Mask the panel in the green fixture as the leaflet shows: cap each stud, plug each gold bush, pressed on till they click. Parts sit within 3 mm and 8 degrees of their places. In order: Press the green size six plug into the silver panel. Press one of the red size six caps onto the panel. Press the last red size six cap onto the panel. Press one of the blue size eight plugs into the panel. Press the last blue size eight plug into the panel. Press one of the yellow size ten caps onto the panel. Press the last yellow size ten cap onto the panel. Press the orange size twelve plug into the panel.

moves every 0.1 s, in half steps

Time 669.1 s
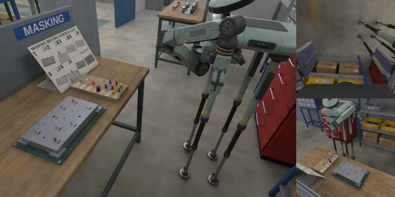C538 R574609422500600500526500596120e527590487

hold
B500501500
B501504500
B502508500
B504512500
B505516500
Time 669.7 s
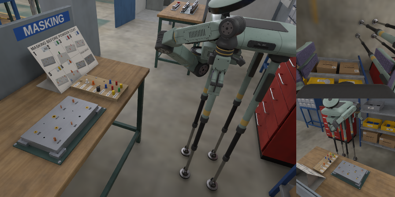C538 R573609420500600500526500596120e526590484

B505520500
B506524500
B507527500
B509530500
B509532500
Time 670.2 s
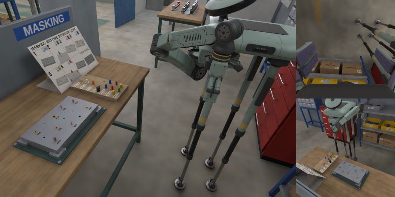C538 R566609408500600500526500596120e519590472

B510535500
B510538500
B511539500
B512541500
B512542500
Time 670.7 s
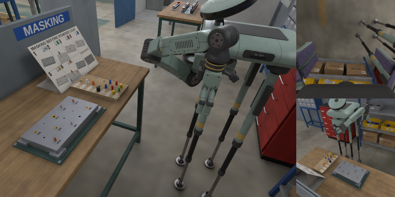C538 R556609391500600500526500596120e507590453

B511543500
B512544500
B512544500
B512544500
B512543500
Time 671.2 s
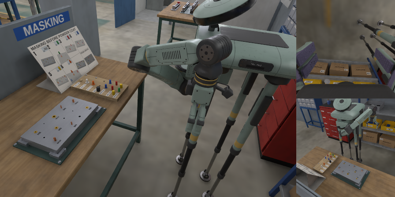C538 R542609368500600500527500596120e495590432

B512543500
B512541500
B511540500
B510538500
B510535500
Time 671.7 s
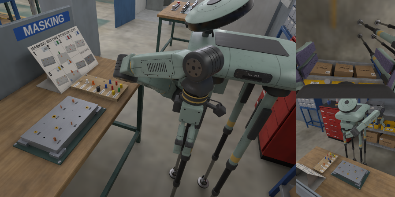C538 R530609348500600500526500596120e483590412

B509532500
B508529500
B507527499
B507524500
B506520500
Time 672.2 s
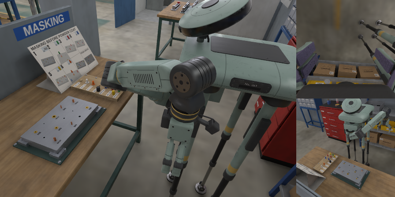C538 R521609334500600500527500596120e474590398

B505516500
B503512500
B502508500
B501505500
hold
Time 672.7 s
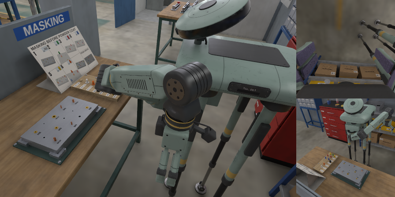C538 R518609329500600500527500596120e471590393

hold
hold
R496504513500500500460
R490508528500500500460
R483514551500500500460
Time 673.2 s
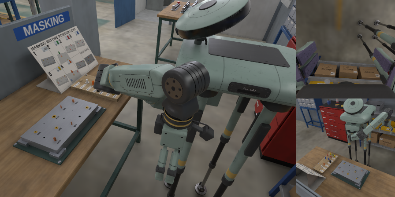C538 R518609330500600500526500596117e469591395

R477518574500500500460
R471522589500500500460
R468524598502500498460
R467526602502500498460
R467526602502500500464
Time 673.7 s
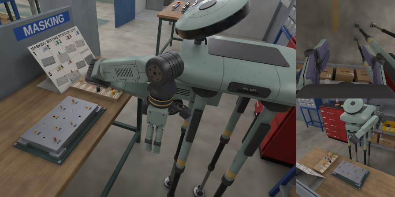C538 R510616355500600499527501596070e456597415

R469526602
R469526600e474532597
R467526600e484526610
R467526602e494526618
R467526602e505526629
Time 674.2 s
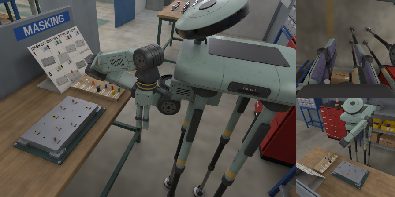C538 R501623383500600499527501596043e450606443

R467526602e521526636
R467526604e536528644
R467526604e557524651
R469526602e578524654
R469526602e599524649
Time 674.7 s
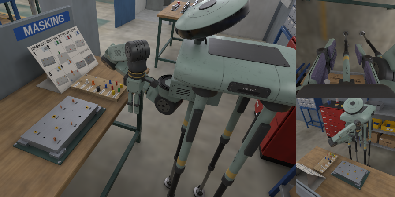C538 R492630410500600499527501596043e462614484

R469524600e618522638
R467526602e641520628
R469526602e648520607
R467524602e648520585
R467526602e645518563
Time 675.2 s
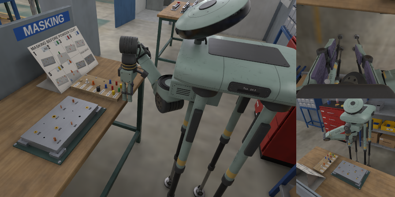C538 R483638438501600499527500596043e499621515

R467526600e630518543
R467524600e618516529
R467524600e604514519
R467526600e593510510
R467528600e585496501
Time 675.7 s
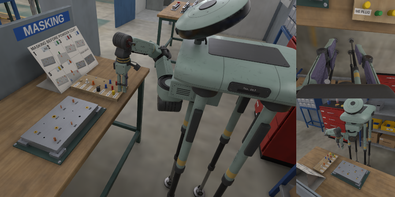C538 R475645465501600499526501596043e530626523

R466528598e584476493
R468528594e575462487
R474528581e560462485
R479526562e542460484
R486522541e528466486
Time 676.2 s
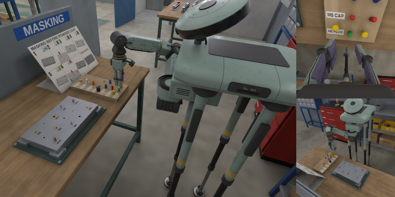C538 R468652487501600499526501596043e547618520

R491516520e515480492
R493508507e508492497
R496502503
hold
R500500500
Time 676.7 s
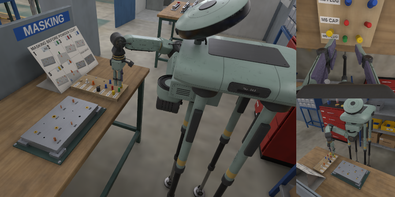C538 R466655491500600500526500596043e549615519

R500504500500500502480
R496518501
R492534501
R494536501
R498532500
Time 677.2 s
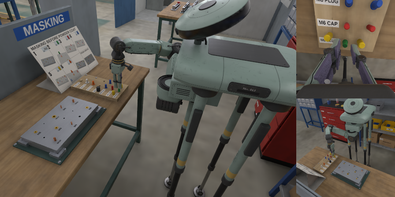C538 R465662491500600500526500596023e549618520

R500528500500500500500
R500528500
R500522500
R500512500
hold
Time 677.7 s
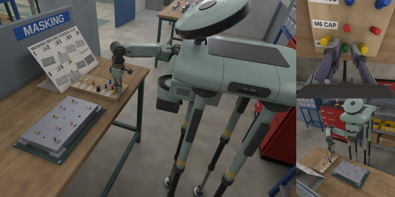C538 R465667491500600500526500596023e549622520

R500502500
R500500500500500500477
R500500500
hold
hold
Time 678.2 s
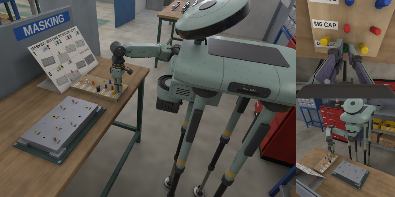C538 R465667491500600500526500596010e549622520

hold
hold
R500498500
R500488500
R500472500
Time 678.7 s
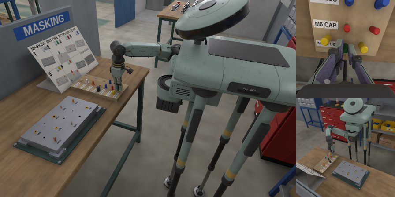C538 R465666491500600500526500596010e549621520

R498446498
R495426493e486456490
R478428473e464448489
R458442452e440450491
R439462434e418454490
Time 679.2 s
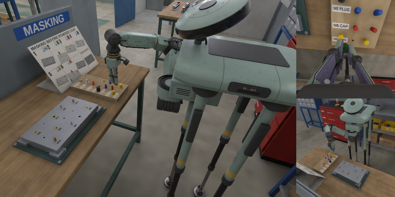C538 R459648484500600500526500596010e542610518

R432484423e409462487
R429496420e407468484
R429498420e404476480
R427500420e392502484
R429502422e391510478
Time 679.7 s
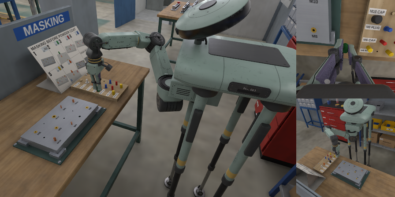C538 R439647462501600500526500596010e514603513

R427502418e398496465
R427500416e402490456
R429500420e398514457
R427502420e399518450
R427504420
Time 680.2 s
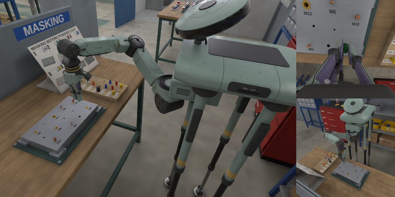C538 R419647439501600500526500596010e486605502

R429500420
R429500420
R425502418
R427502420
R427500418
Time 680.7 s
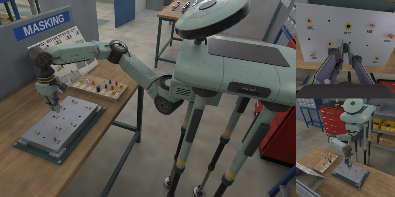C538 R400647417501600500526500596010e465605481

R427502420
R432504427
R442506438
R454508450
R469510468
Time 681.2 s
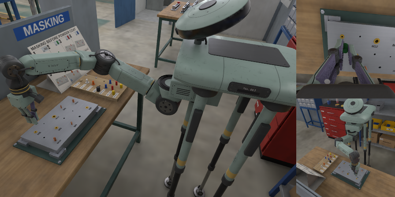C538 R385648400501600500526500596010e452607457

R481510485
R491506495
hold
hold
hold
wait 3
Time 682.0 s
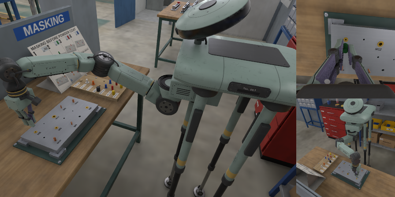C538 R383649398500600500526500596010e451608454

R500514500
R500528502
R500534502
R500530500
R500526500
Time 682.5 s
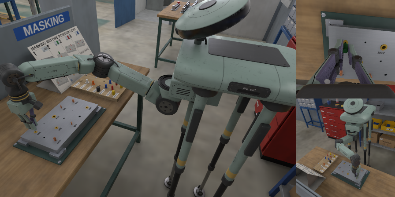C538 R383655399500600500527500596010e451611456

R500524500
R500524500
R500526500
R500528500
R500534500
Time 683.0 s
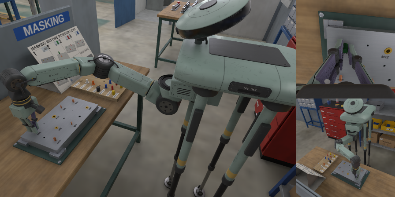C538 R383660399499600500526501596009e450613458

R500536500
hold
hold
R500516500
R500500500
R500496500
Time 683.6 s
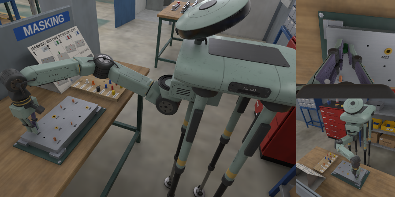C538 R383660399499600500526500596009e450613458

hold
hold
R500494500500500500514
hold
hold
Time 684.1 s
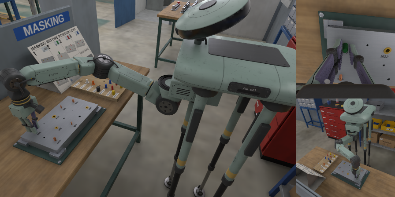C538 R383660399500600500526500596015e450613457

hold
R500502500
hold
R500494500
R500480500
R505468507
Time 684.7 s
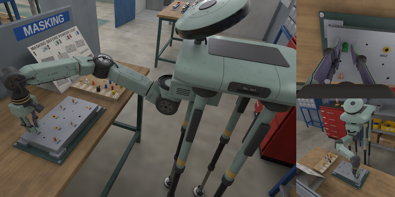C538 R383659399500600500527500596024e451612457

R517460522
R533466544
R551476567
R562490586e553480595
R566496589
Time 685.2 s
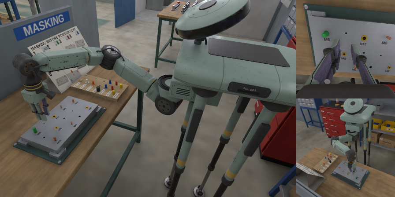C538 R393650413499600500526500596024e459607473

R566500591
R566500589
R568502591
R566500589
R566500589
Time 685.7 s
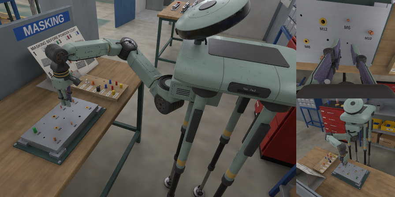C538 R412650437499600500526500596024e479606497

R566502589
R569502593
R568500591e589508553
R568500591e592510547
R566500591e591516541
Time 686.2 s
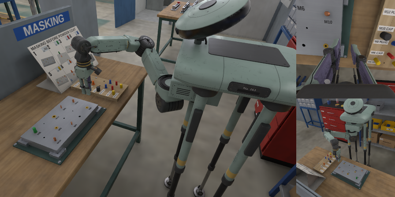C538 R430650462499600500527500596024e503609512

R566502591e590522535
R566502589e591522529
R566504589e592520522
R564508587e599498509
R556520578e589496503
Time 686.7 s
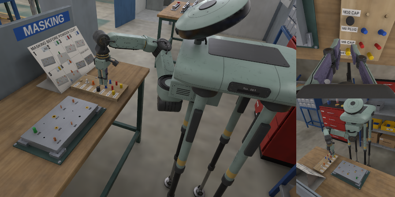C538 R446651483499600500526501596024e529613519

R545532560
R526536537
R513530518
R505518503
hold
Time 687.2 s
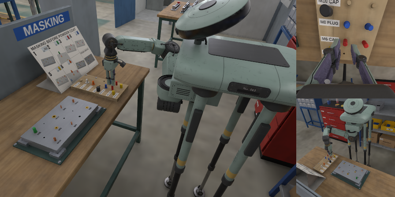C538 R455659495500600500526500596024e539617521

R500502500
hold
hold
R500516500
R498530500
R498534500
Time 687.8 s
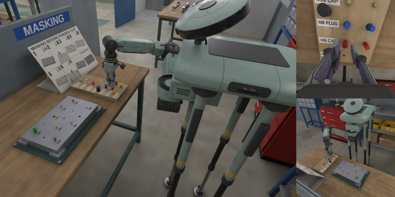C538 R455662495500600500526500596024e539619521

R500530500
R502522500
R500512500
hold
R500502500
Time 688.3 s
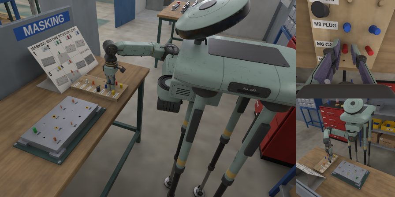C538 R455667495500600500526500596024e540622522

R500500500500500500476
hold
hold
hold
hold
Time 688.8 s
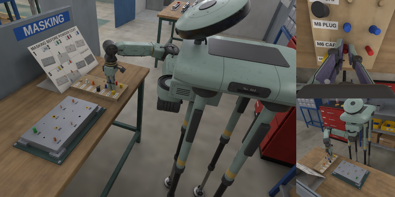C538 R455667495500600500526500596010e540622522

hold
hold
hold
R500498500
R500486500
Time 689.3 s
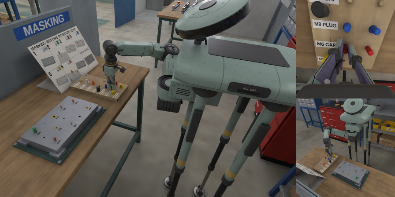C538 R455667495500600500526500596010e539622522

R500470500
R498446498
R493428491
R471428472
R448442451e433450484
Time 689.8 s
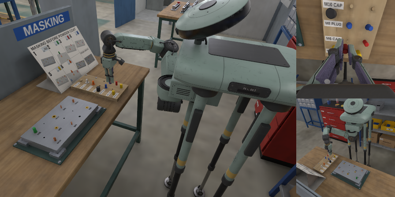C538 R453654493500600500527500596010e535614520

R432468436
R422486425
R420498423
R419500421
R420500423
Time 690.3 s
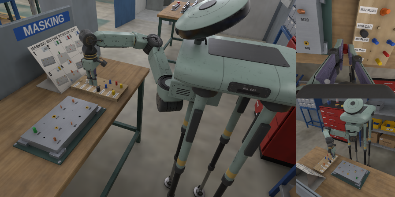C538 R431648472501600500526500596010e509606513

R420500425
R420502425e412486453
R420502423
R422502425
R424504427
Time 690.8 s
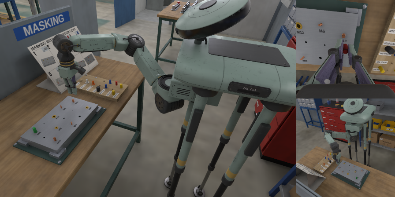C538 R412647454501600500526500596010e484603499

R434506437
R448508451
R465510471
R479510483
R491508493
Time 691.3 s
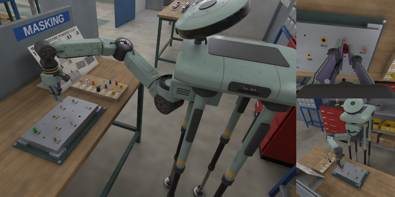C538 R397649440500600500527500596010e471605489

hold
hold
hold
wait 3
R500510502
R501520504
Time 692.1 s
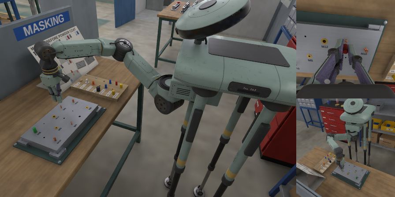C538 R397651440500600500526500596010e471605489

R499526504
R500524502
R500522500
R500522500
R500524500
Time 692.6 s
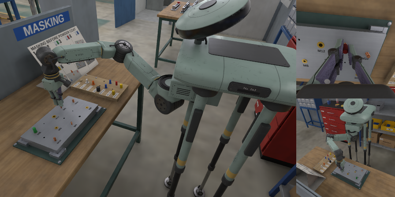C538 R397657440500600500526500596010e471608491

R500528500
R500530500
R500528500
R498526500
hold
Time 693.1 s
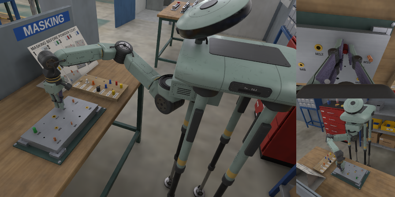C538 R397661440499600500526500596009e471610492

hold
R498510500
R498498500
R500496500
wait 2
R498496500500500500514
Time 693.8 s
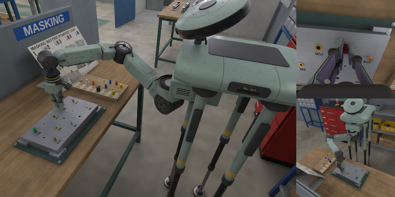C538 R397661440500600500526500596009e471610491

hold
hold
R500498500
hold
hold
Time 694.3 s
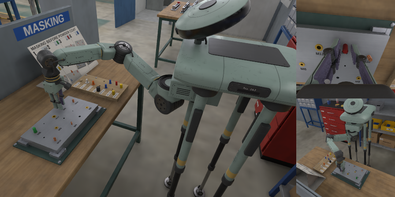C538 R397660440500600500526500596024e471610491

R500494500
R500482500
R507468507
R517460518e521476507
R532464536e538476523
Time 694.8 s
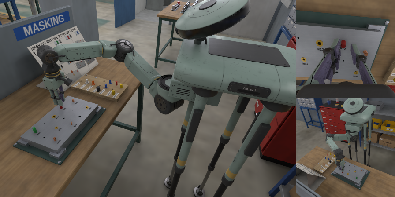C538 R398654442500600500527500596024e473606492

R553474557
R568488573
R572496578
R573500580
R575502582
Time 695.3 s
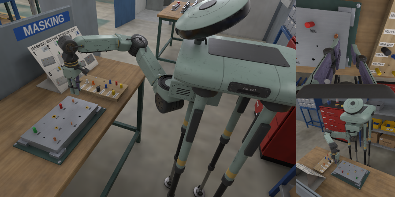C538 R416650461499600500526500596024e493605506

R575502582
R573500580
R573500580e592510533
R573502580e591510525
R573500580e590514521
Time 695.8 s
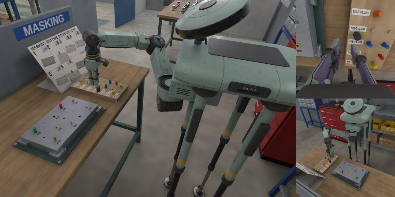C538 R436650483499600500526500596024e518608516

R575500582e592522518
R575504580e587524513
R570512576e582524508
R561522568e572528505
R546532550e553524502
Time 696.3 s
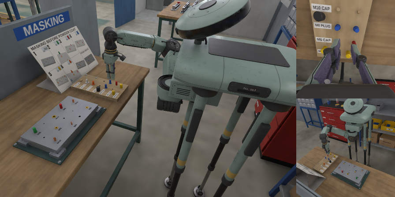C538 R455653503499600500526500596024e542615520

R529534532e535524503
R515528516e517520504
R503518504e504508501
R500508500
hold
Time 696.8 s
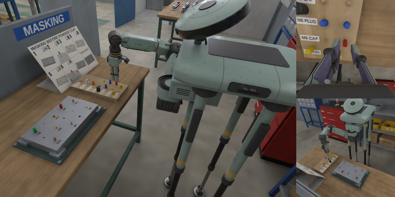C538 R459659508500600500526500596024e546619520

hold
hold
R500516500
R500530500
R500534500
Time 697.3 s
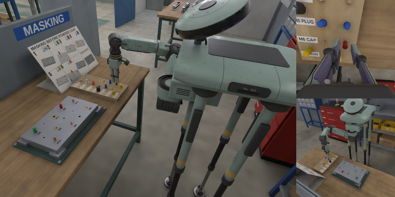C538 R459663508500600500526500596024e547620520

R500530500
R500522500
R500512500
hold
hold
R500500500500500500476
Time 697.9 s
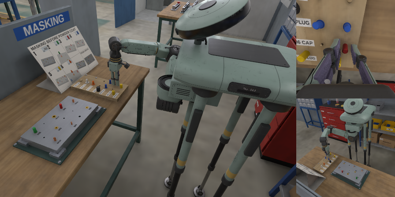C538 R459667508500600500526500596024e547623521

hold
hold
hold
hold
hold
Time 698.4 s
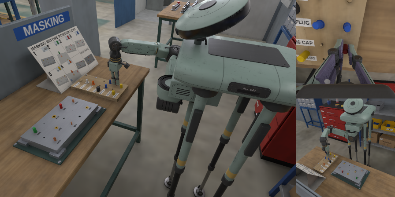C538 R459667508500600500526500596010e547623521

hold
hold
R500498500
R500488500
R500470500
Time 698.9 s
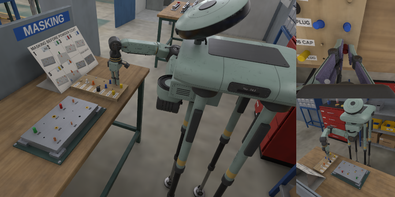C538 R459666508500600500526500596010e547622521

R499444496
R496426488
R484428462
R472444433
R461468413e446456490
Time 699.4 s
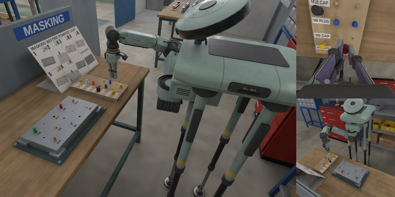C538 R456649500500600501526499596010e541613519

R457486403
R456496397
R456500397
R456502395
R458502397
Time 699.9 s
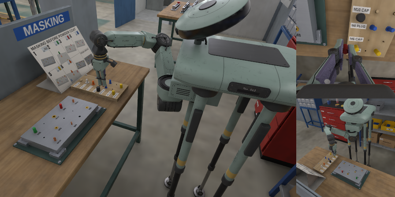C538 R446648475500600501526499596010e522604515

R456500395e408498480
R456500397e405502476
R456502399e410494465
R456500397e401508460
R456500397e404508454
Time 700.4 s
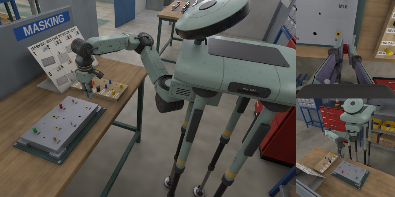C538 R434648447501600501526499596010e495603506

R456500397
R456500399e414504440
R459502403e414520440
R465506418e431516446
R472508433e452504453
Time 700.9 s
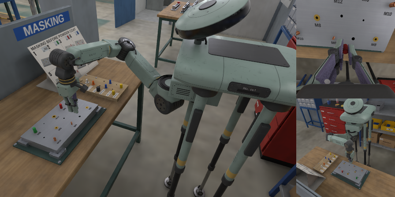C538 R422648420501600501526499596010e472605490

R481508456
R489510477
R495506491
hold
hold
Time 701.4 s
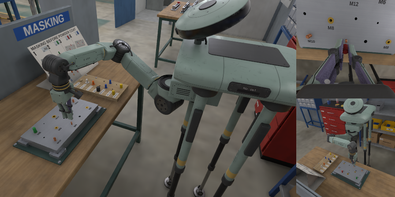C538 R418650412500600500526500596010e468605485

hold
hold
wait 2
R500510502
R499520504
R499524504
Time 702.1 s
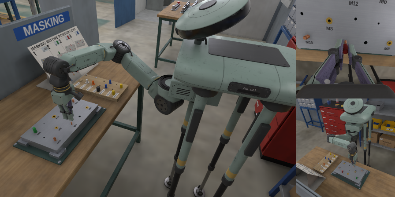C538 R419652412500600500526500596010e468606486

R500522502
R500522500
R500522500
R500526500
R500528500
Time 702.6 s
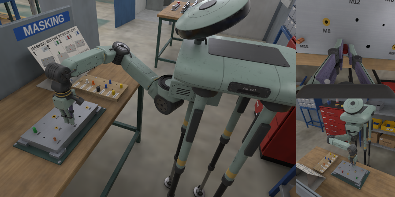C538 R418659412500600500526500596010e467609487

R500528500
R500526500
R500524500
R500526500
R500526500500500498500
hold
R500522500
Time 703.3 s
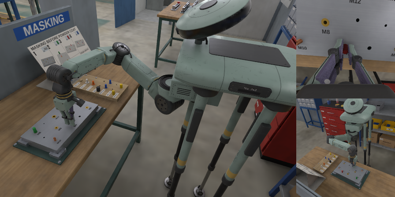C538 R419661412499600500527500596010e467611488

R500510500
R500498500
R500496500
hold
hold
R500494500500500500514
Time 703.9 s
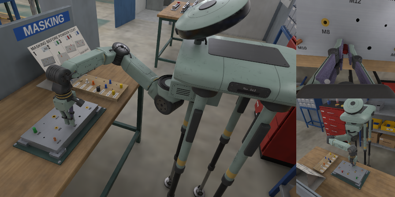C538 R419661412500600500526500596010e467610488

hold
hold
hold
R500502500
hold
R500494500
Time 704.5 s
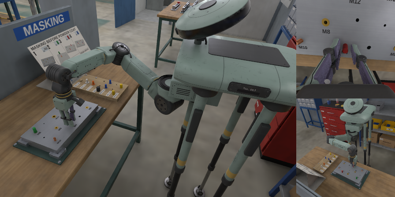C538 R419660412500600500527500596024e467610487

R500482500
R501470508
R505460519
R513462545
R523474573
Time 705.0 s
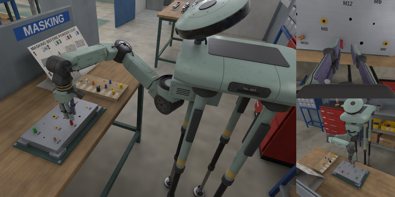C538 R420652417500600500527500596024e471607490

R528488595
R529496601
R530500605e574512562
R530500607500500498500
R530500603
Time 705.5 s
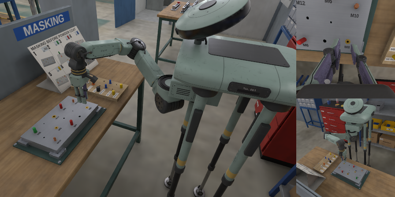C538 R428650445500600500527501596024e490611507

R529502601
R529502601e574514537
R530500603e585490528
R532500604e584488522
R530500603e574506521
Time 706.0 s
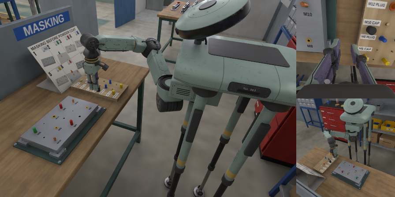C538 R436650473500600499526501596024e512613517

R529504599e565516518
R529512599e568494508
R525522585e561492505
R517530562
R510534539
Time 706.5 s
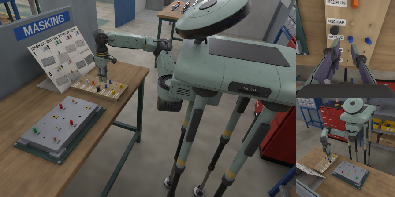C538 R443654495500600499527501596024e528615520

R505528517
R503516504
R500508500
hold
R500500500
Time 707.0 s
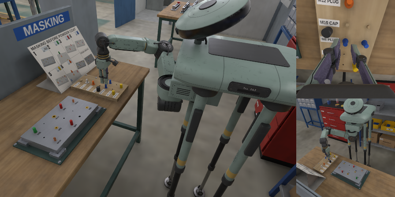C538 R444659499500600500526500596024e529617521

hold
R500508500
R500522500
R500534500
R500534500
R500526500
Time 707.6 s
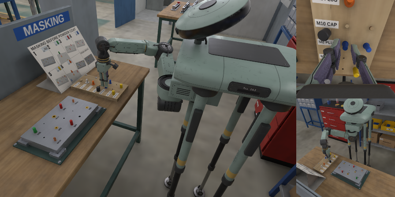C538 R444665499500600500526500596024e530620522

R500516500
R500508500
hold
hold
R500500500500500500476
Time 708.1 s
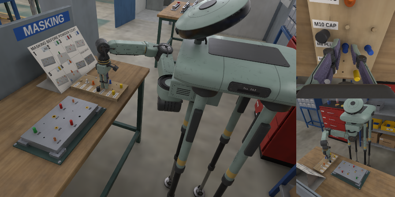C538 R444667499500600500527500596024e530621522

hold
hold
hold
hold
hold
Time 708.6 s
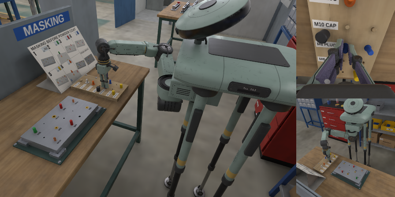C538 R444667499500600500527500596010e530621522

hold
hold
R500494500
R500484500
R500464500
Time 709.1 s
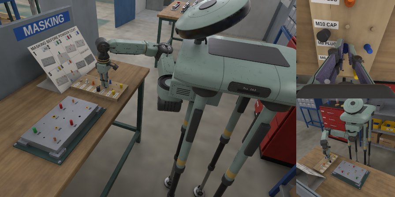C538 R444666499500600500526500596009e530621522

R500440500
R496428486
R490430463
R483448438
R477468416e455464483
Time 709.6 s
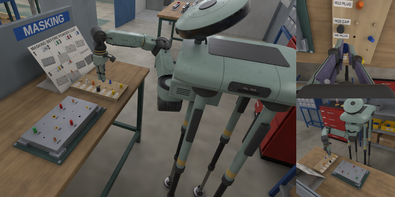C538 R441648489500600500527500596009e525612519

R473486405e451468481
R473496403
R473500403
R473500403
R473500403
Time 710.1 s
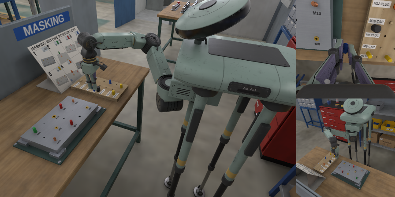C538 R434647462500600500527499596009e509604513

R474502407e433496474
R478504418e432514478
R482506432
R489508451
R494508473
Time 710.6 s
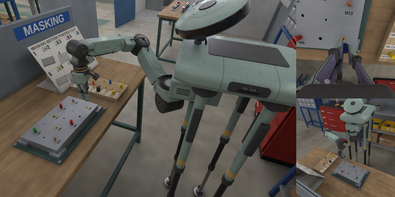C538 R429649444500600500527500596009e493604506

R496508486
hold
hold
hold
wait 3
R500514500
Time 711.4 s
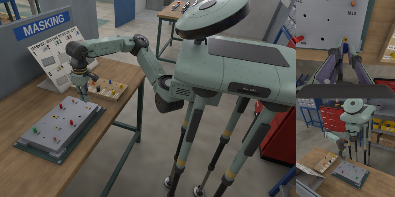C538 R429649443500600500527500596009e492605505

R498528500
R498534502
R500530502
R500526500
R500522500
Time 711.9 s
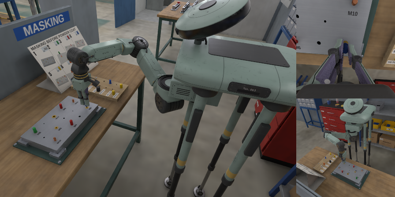C538 R429657443500600500526500596009e491608507

R500524500
R500526500
R500526500
R500534500
R500536500
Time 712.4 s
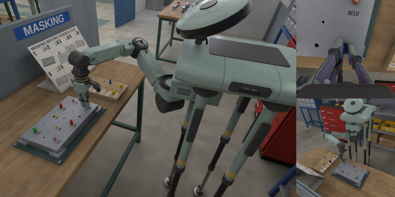C538 R429660443499600500527500596009e491610508

hold
hold
hold
R500514500
R500498500
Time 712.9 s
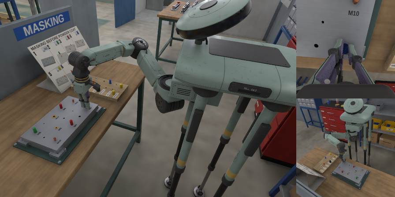C538 R429661443499600500527500596009e491610508

R500494500
hold
hold
R500494500500500500514
hold
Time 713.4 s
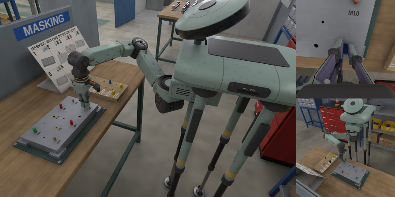C538 R429661443500600500527500596012e491610508

hold
hold
hold
hold
R500494500
R500484500
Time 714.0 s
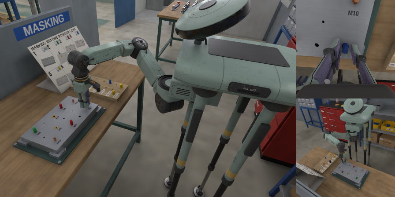C538 R429660443500600500527500596023e491610507

R501472504
R504460514
R510462537
R518474564
R525486583e563506531
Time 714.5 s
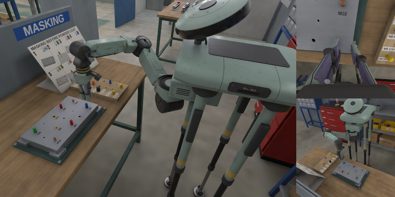C538 R431651451500600500527500596023e497608510

R528494595
R529498597
R529500597
R529500597
R529502597
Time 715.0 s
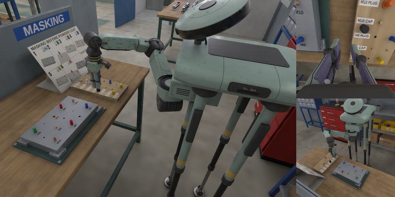C538 R438650475500600499527501596023e516613518

R527502597e566496508
R529502597e569482502
R528504595e557492502
R526512591
R522522576
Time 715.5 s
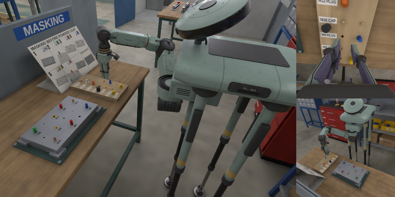C538 R446652503500600499526501596023e532614520

R516532554
R509532533
R504526514
R501518504
hold
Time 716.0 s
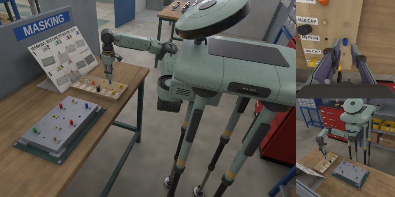C538 R449659512500600500526500596023e536619521

hold
hold
R502514500
R502530500
R500536500
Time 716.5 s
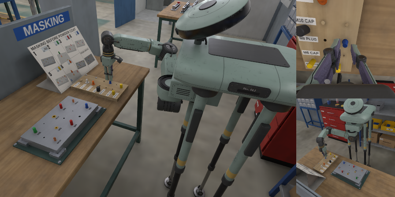C538 R449661512500600500527500596023e536621522

R500532500
R500522500
R500512500
hold
hold
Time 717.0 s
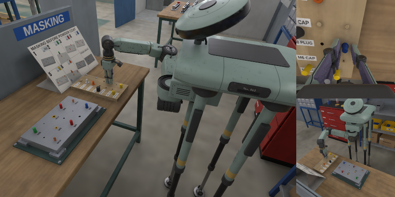C538 R449667512500600500527500596023e537623522

R500500500500500500476
hold
hold
hold
hold
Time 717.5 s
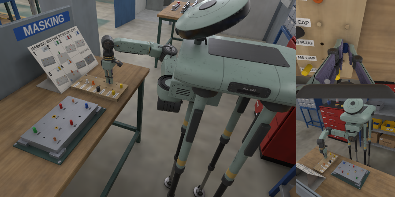C538 R449667512500600500527500596011e537623522

hold
hold
hold
R500498500
R500486500
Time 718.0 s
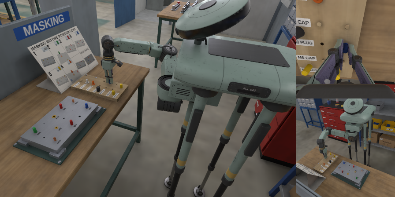C538 R449667512500600500527500596010e537623522

R500470500
R497444496
R495424491
R485426466
R475442439
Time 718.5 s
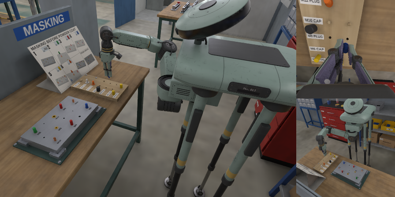C538 R447652509500600500527500596010e534616520

R463464415
R459484401e443466484
R456496399
R456498399
R456500397
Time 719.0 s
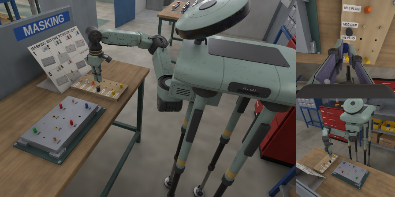C538 R436647483501600500527499596010e517607516

R454500398
R456500399
R456500399e428480464
R456500399e425484459
R457500401e415510460
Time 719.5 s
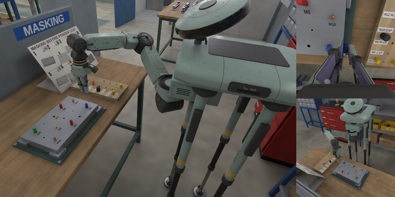C538 R426647458501600500527499596010e496602506

R456502397e412516455
R454502400
R456500399
R456498399
R456500399
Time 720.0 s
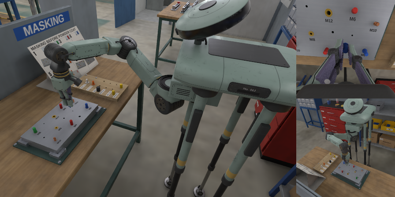C538 R414647430501600500527499596010e474603490

R457504405
R463506419
R472506437
R482508458
R489510477
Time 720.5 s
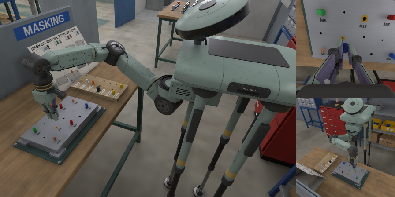C538 R404648408501600500527499596010e462604474

R495506491
hold
hold
hold
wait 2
R500514500
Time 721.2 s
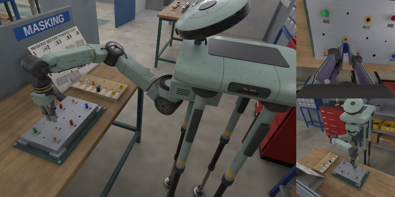C538 R403649406500600500527500596010e461604473

R500530500
R500536500
R500534500
R500528500
R500522500
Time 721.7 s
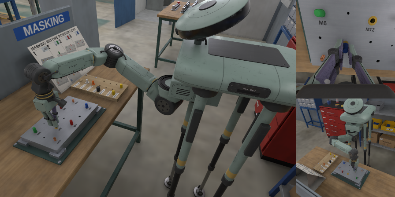C538 R403657406500600500527500596010e460608475

R500522500
R500526500e501504504
R500528500
R500534500
R500536500
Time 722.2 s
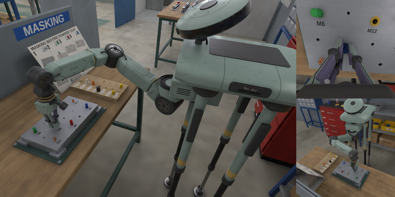C538 R403661406499600500527500596010e460608476

hold
hold
hold
R500514500
R500498500
R500494500
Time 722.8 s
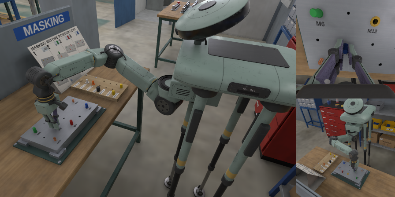C538 R403661406500600500526500596009e460608476

hold
hold
R500494498500500500514
hold
hold
hold
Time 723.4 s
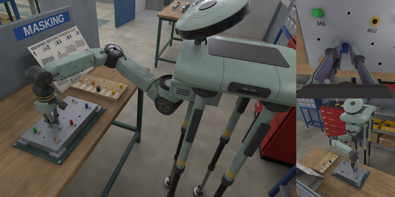C538 R403660406500600500527500596018e460608475

hold
hold
R500494500
R500482500
R505468507
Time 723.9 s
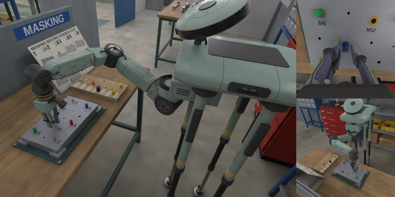C538 R403657406500600500526500596024e460607475

R515458520
R531462544500500500504
R549476567
R559488584
R564496589
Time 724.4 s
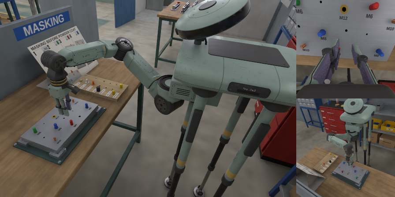C538 R415650422499600500526500596028e471603488

R564500589
R564502591e581504571
R567502593e587506568
R564500589
R562500590
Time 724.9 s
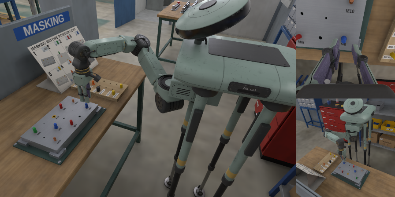C538 R432650446499600500526500596028e494606507

R565502593
R566502591
R566502591
R564504589e598526530
R562510588e606510518
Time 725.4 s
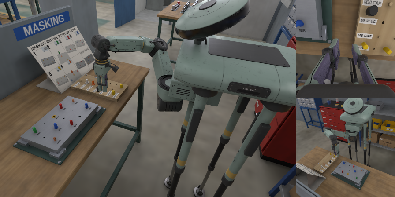C538 R450651471499600500526501596028e520613519

R554520577e598500507
R541532558e574510505
R526534537e543520506
R513530518
R505518505
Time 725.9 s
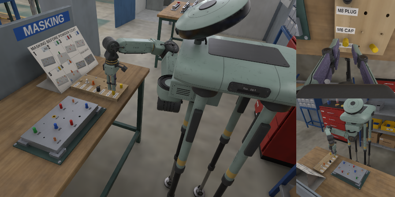C538 R458658482500600500526500596028e537617521

R500508500
R500502500
hold
hold
R500516500
R500532500
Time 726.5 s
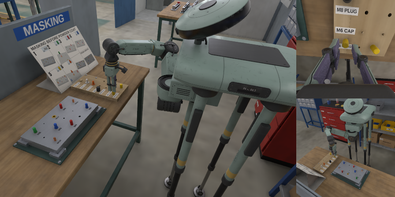C538 R458660482500600500526500596028e538618521

R498536502
R500528500
R500520500
R500512500
R500506500
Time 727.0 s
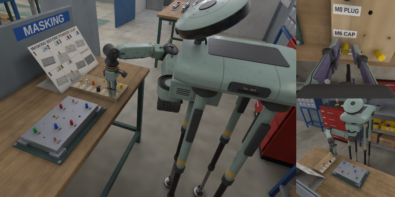C538 R458667482500600500526500596028e538621522

hold
hold
R500500500500500500472
hold
hold
hold
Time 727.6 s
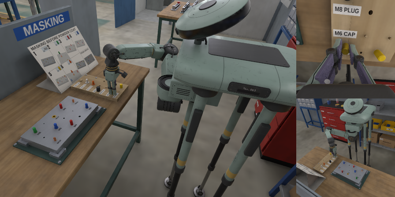C538 R458667482500600500526500596015e538621522

hold
hold
hold
hold
R500494500
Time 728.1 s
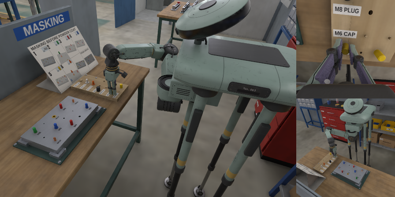C538 R458667482500600500526500596014e538621522

R500484500
R500464500
R498442498
R487430492
R467432481e459452486
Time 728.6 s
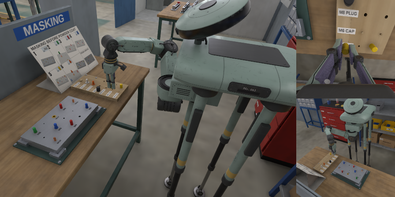C538 R456654481500600500527500596014e536616520

R445448468
R427470456
R418488450
R411496447
R411500447
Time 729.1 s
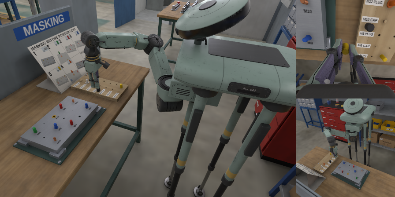C538 R435648469501600500526500596014e513607514

R414500450
R416502452
R420504451
R427506456
R440508465
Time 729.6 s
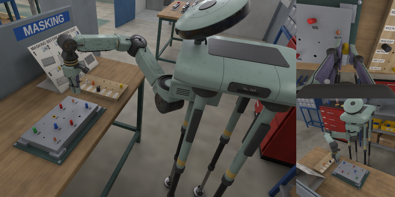C538 R414648456501600500527500596014e489605504

R458510476e466498477
R474510486
R487506494
R496504499
hold
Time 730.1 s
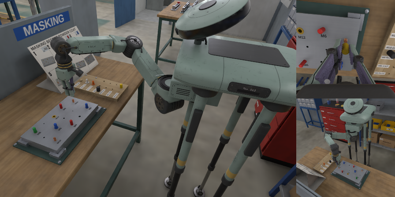C538 R409650453500600500526500596014e484605500

hold
hold
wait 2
R500512500
R500522500
R500526500
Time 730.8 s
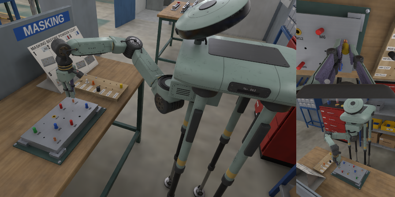C538 R409652453500600500527500596014e484606501

R500524500
R500522500
R500520500
R500524500
R500528500
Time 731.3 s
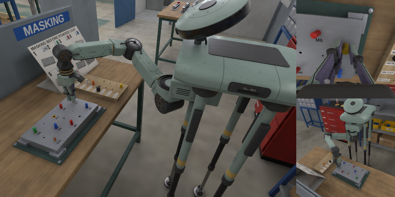C538 R409660453500600500527500596014e483609502

R500530500
R500526500
R500526500
hold
hold
R500510500
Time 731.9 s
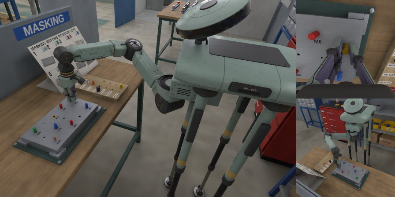C538 R409661453499600500527500596014e484610503

R500498500
R500496500
hold
hold
R500494500500500500513
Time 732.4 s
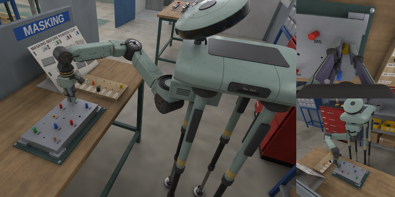C538 R409661453500600500526500596014e483610503

hold
hold
hold
R500502500
hold
R500494500
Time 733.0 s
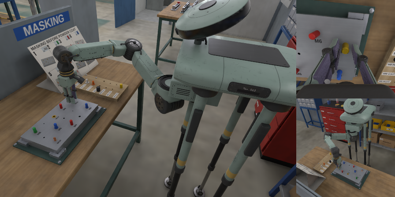C538 R409660453500600500527500596027e483610503

R500482500
R505470503
R514460512
R532462527
R558474546
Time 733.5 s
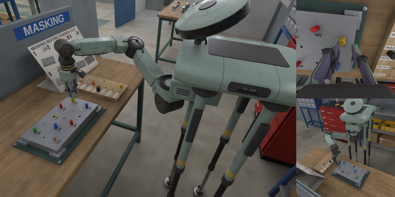C538 R412652456500600500527500596027e488607504

R574486560
R579494565
R581500565e593504539
R583502566e596506534
R583500566
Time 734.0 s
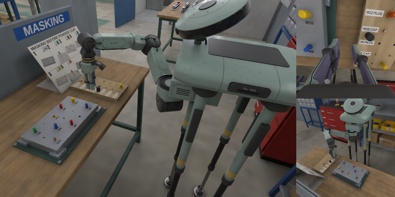C538 R433650473499600500527500596027e512607515

R583502568
R583502566
R583502566
R581506565
R576512561e591518498
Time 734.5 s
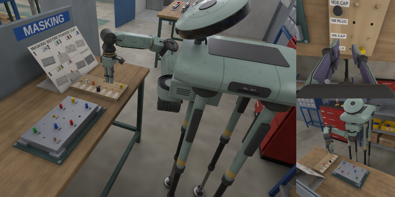C538 R456651491499600500527500596027e538614520

R567522555e591496486
R551532541e571494485
R530534526
R514528512
R505516503
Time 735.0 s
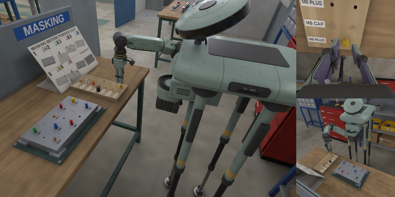C538 R467658501500600500526500596027e554616518

hold
R500502500
hold
hold
R500516500
R500532500
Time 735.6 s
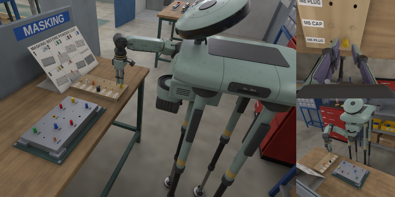C538 R468660501500600500526500596027e554617518

R500534500
R500530500
R500522500
R500512500
R500504500
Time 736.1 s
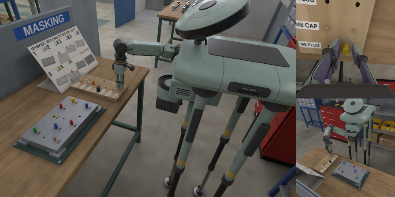C538 R467667501500600500527500596027e555621519

hold
R500500500500500500473
hold
hold
hold
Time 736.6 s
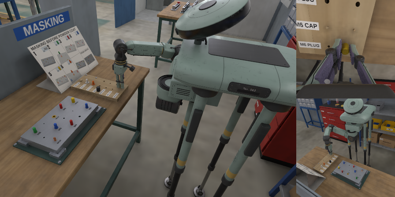C538 R468667501500600500527500596015e555621519

hold
hold
hold
hold
R500498500
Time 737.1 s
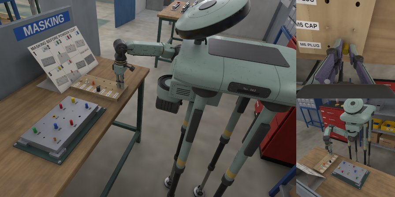C538 R468667501500600500527500596014e555621519

R500486500
R500470500
R498446498
R495426491
R480428465e470448490
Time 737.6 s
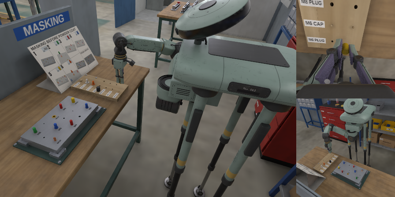C538 R467656500500600500527500596014e553616518

R468444438
R457466417
R449486407
R449496403e422464490
R449500401e410482493
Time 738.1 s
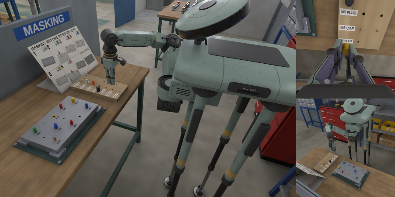C538 R456648478500600501527499596014e536604516

R449500401e398498495
R447502401e395498488
R449502403e392506482
R448500399e391502472
R449500403e396504465
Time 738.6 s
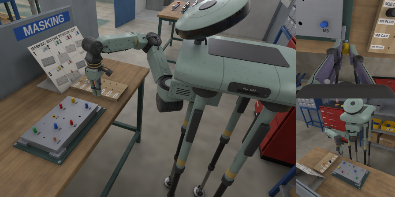C538 R441648451501600500527499596014e507603511

R449500403e395510459
R447500401
R449500405
R449500405e408512437
R449500403e409520433
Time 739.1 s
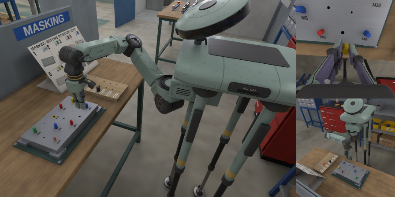C538 R427647424501600500527500596014e479603496

R447502405
R449500405
R449500405
R450504410
R456506422
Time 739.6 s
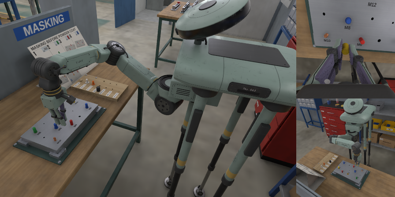C538 R414648398501600500527499596014e461604473

R466506436
R478508459
R487510480
hold
R498502500
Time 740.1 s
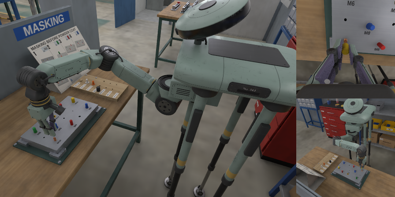C538 R408650388500600500527500596014e455605463

hold
R500500500
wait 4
R500510500
R500520500
R500524500
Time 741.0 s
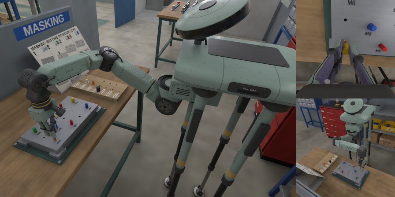C538 R408653388500600500527500596014e455606464

R500524500
R500524502
R500522502
R500524500
R500528500
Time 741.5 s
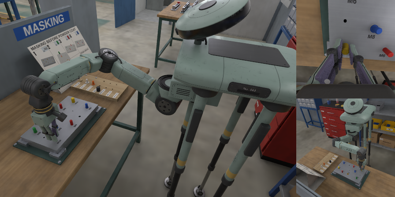C538 R408659388500600500527500596014e454609465

R500528500
R500528500
R500526500
hold
hold
R500510500
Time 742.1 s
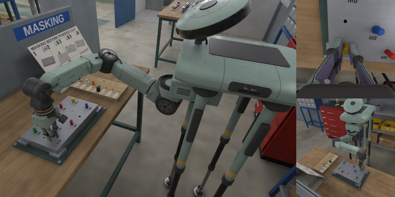C538 R408661388499600500527500596014e454610465

R500498500
R500496500
hold
hold
R500494500500500500513
hold
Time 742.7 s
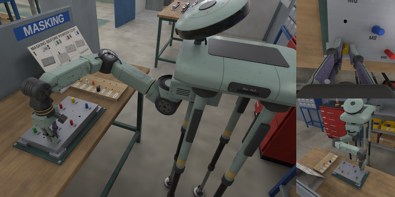C538 R408661388500600500526500596014e454610465

hold
R500500500
hold
hold
R500494500
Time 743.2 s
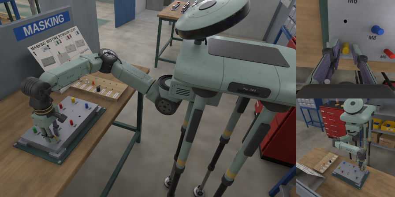C538 R408660388500600500526500596027e454610465

R500484500
R501470506
R503460518
R504462540500500500496
R508474570
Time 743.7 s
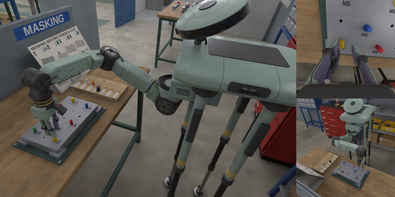C538 R409652392500600500526500596027e457607468

R510486592e541490571
R513494601
R513498601
R511502601
R512502603
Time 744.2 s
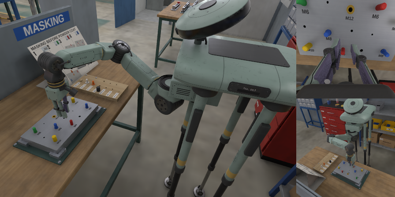C538 R412650419499600500526500596023e469607487

R514500605
R513500601
R512500605
R512500605
R514500603
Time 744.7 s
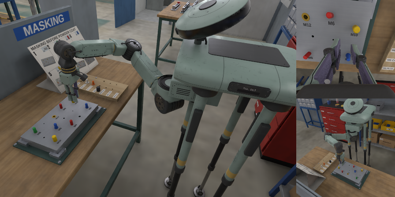C538 R416650447500600500526500596023e484611503

R514500603
R511500601e551508533
R512500603e551506529
R512500603
R512500603
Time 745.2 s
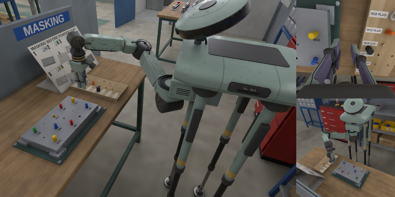C538 R419650475500600500526500596023e498614512

R514502603
R513506599
R513514597e538496512
R511522583e535486507
R507530560e525498506
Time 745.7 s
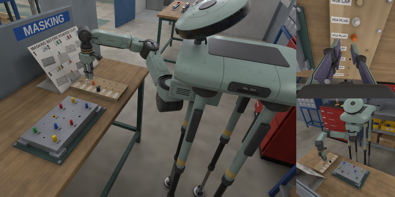C538 R422653502500600500526500596023e509615517

R503532536
R500528516
R500516502
R500506500
hold
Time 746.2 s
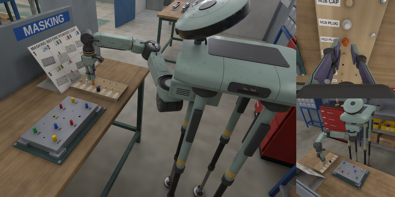C538 R423659507500600500526500596023e511617518

R500500500
hold
R500508500
R500522500
R500532500
R500534500
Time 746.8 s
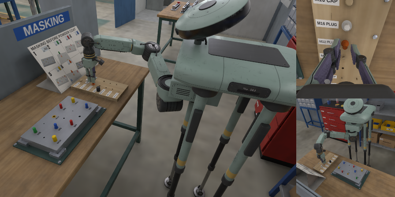C538 R423664507500600500526500596023e511619518

R500528500
R500518500
R500508500
hold
hold
R500500500500500500477
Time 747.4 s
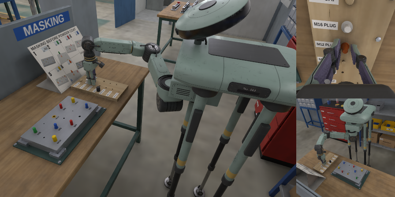C538 R423667507500600500526500596023e511621519

hold
hold
hold
hold
hold
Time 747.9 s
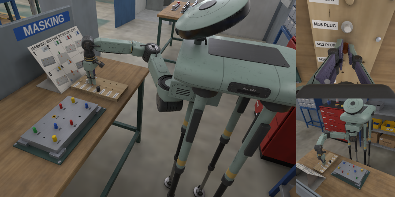C538 R423667507500600500526500596010e511621519

hold
hold
R500494500
R500480500
R500458498
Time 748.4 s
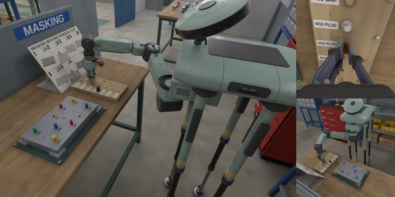C538 R423664507500600500526500596009e511620519

R499434496
R493424481
R483432456
R475452429
R468474410
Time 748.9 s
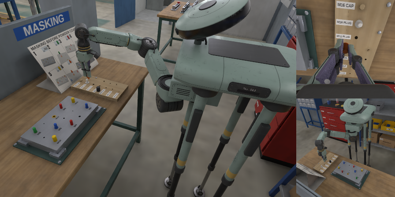C538 R419648495500600500527500596009e505611514

R465490400
R464498398
R464500398
R465500400
R462500398
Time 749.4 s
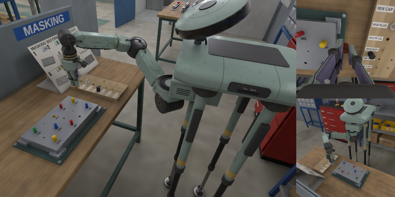C538 R409647467500600501527499596009e490608506

R462500397e442486454
R464500398
R466500398
R465500400
R465502402
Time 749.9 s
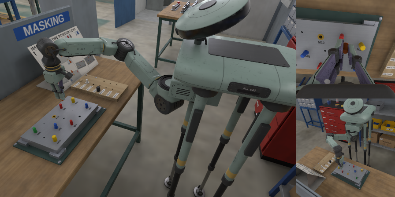C538 R399647439500600500527499596009e473606491

R469504414
R475506429
R482508448
R489510469
R494508485
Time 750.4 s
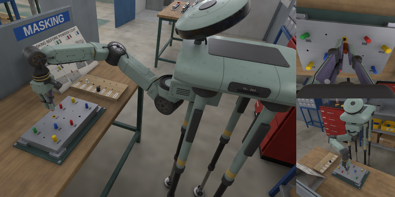C538 R394649424500600500527500596009e463606479

hold
R500500498
hold
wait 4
R500514500
R500528502
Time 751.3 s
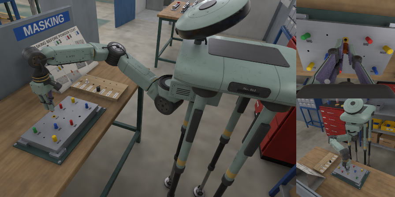C538 R394651424500600500526500596009e463607479

R498534502
R500532500
R500526500
R500522500
R500524500
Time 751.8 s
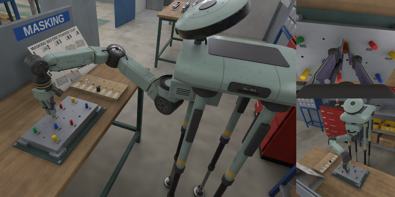C538 R394658424500600500526500596009e462611481

R500526500
R500528500
R500534500
R500536500
hold
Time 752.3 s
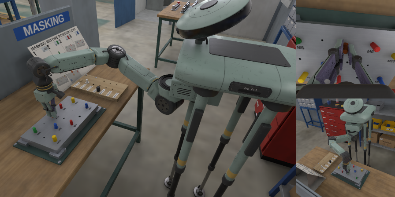C538 R394661424498600500527500596009e462612482

hold
R498516500
R498498500
R500496500
R500494500
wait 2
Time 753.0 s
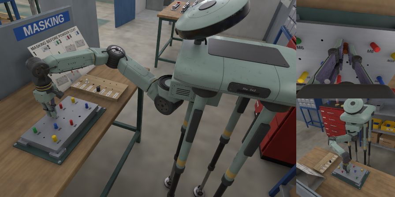C538 R394661424500600500527500596009e462612482

R500494500500500500514
hold
hold
hold
hold
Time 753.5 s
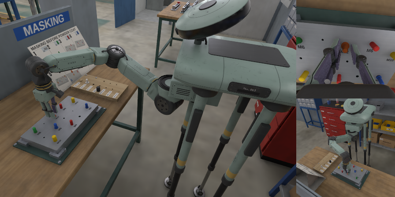C538 R394660424500600500527500596023e462611481

hold
R500496500
R500484500
R500464500500500500540
R500440500500500500540
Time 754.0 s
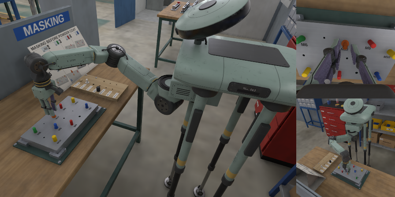C538 R394654424500600500527500596025e462610481

R512424496500500500540
R533422489500500500540e519456495
R552432484500500500540e529456504
R568446480500500500540
R570462479500500498540
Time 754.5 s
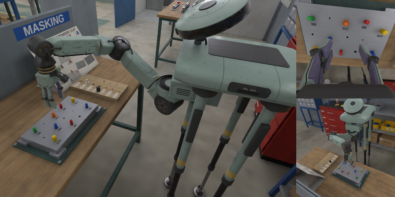C538 R406636420499600500527500596065e468599480

R562472483500500498540
R545482487500500498540e506502511
R531490491500500498540e496516511
R516496496500500498533e495514505
hold
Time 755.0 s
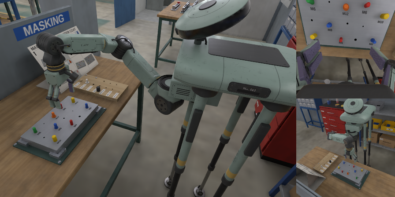C538 R415632418500600500527500596109e471599484

hold
hold
hold
hold
hold
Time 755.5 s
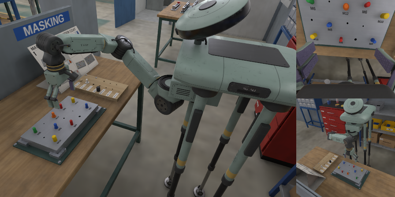C538 R415632418500600500527500596120e470599483

hold
hold
hold
hold
hold
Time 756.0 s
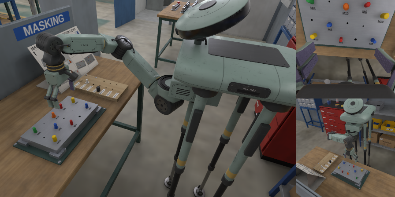C538 R415632418500600500527500596120e470599483

done
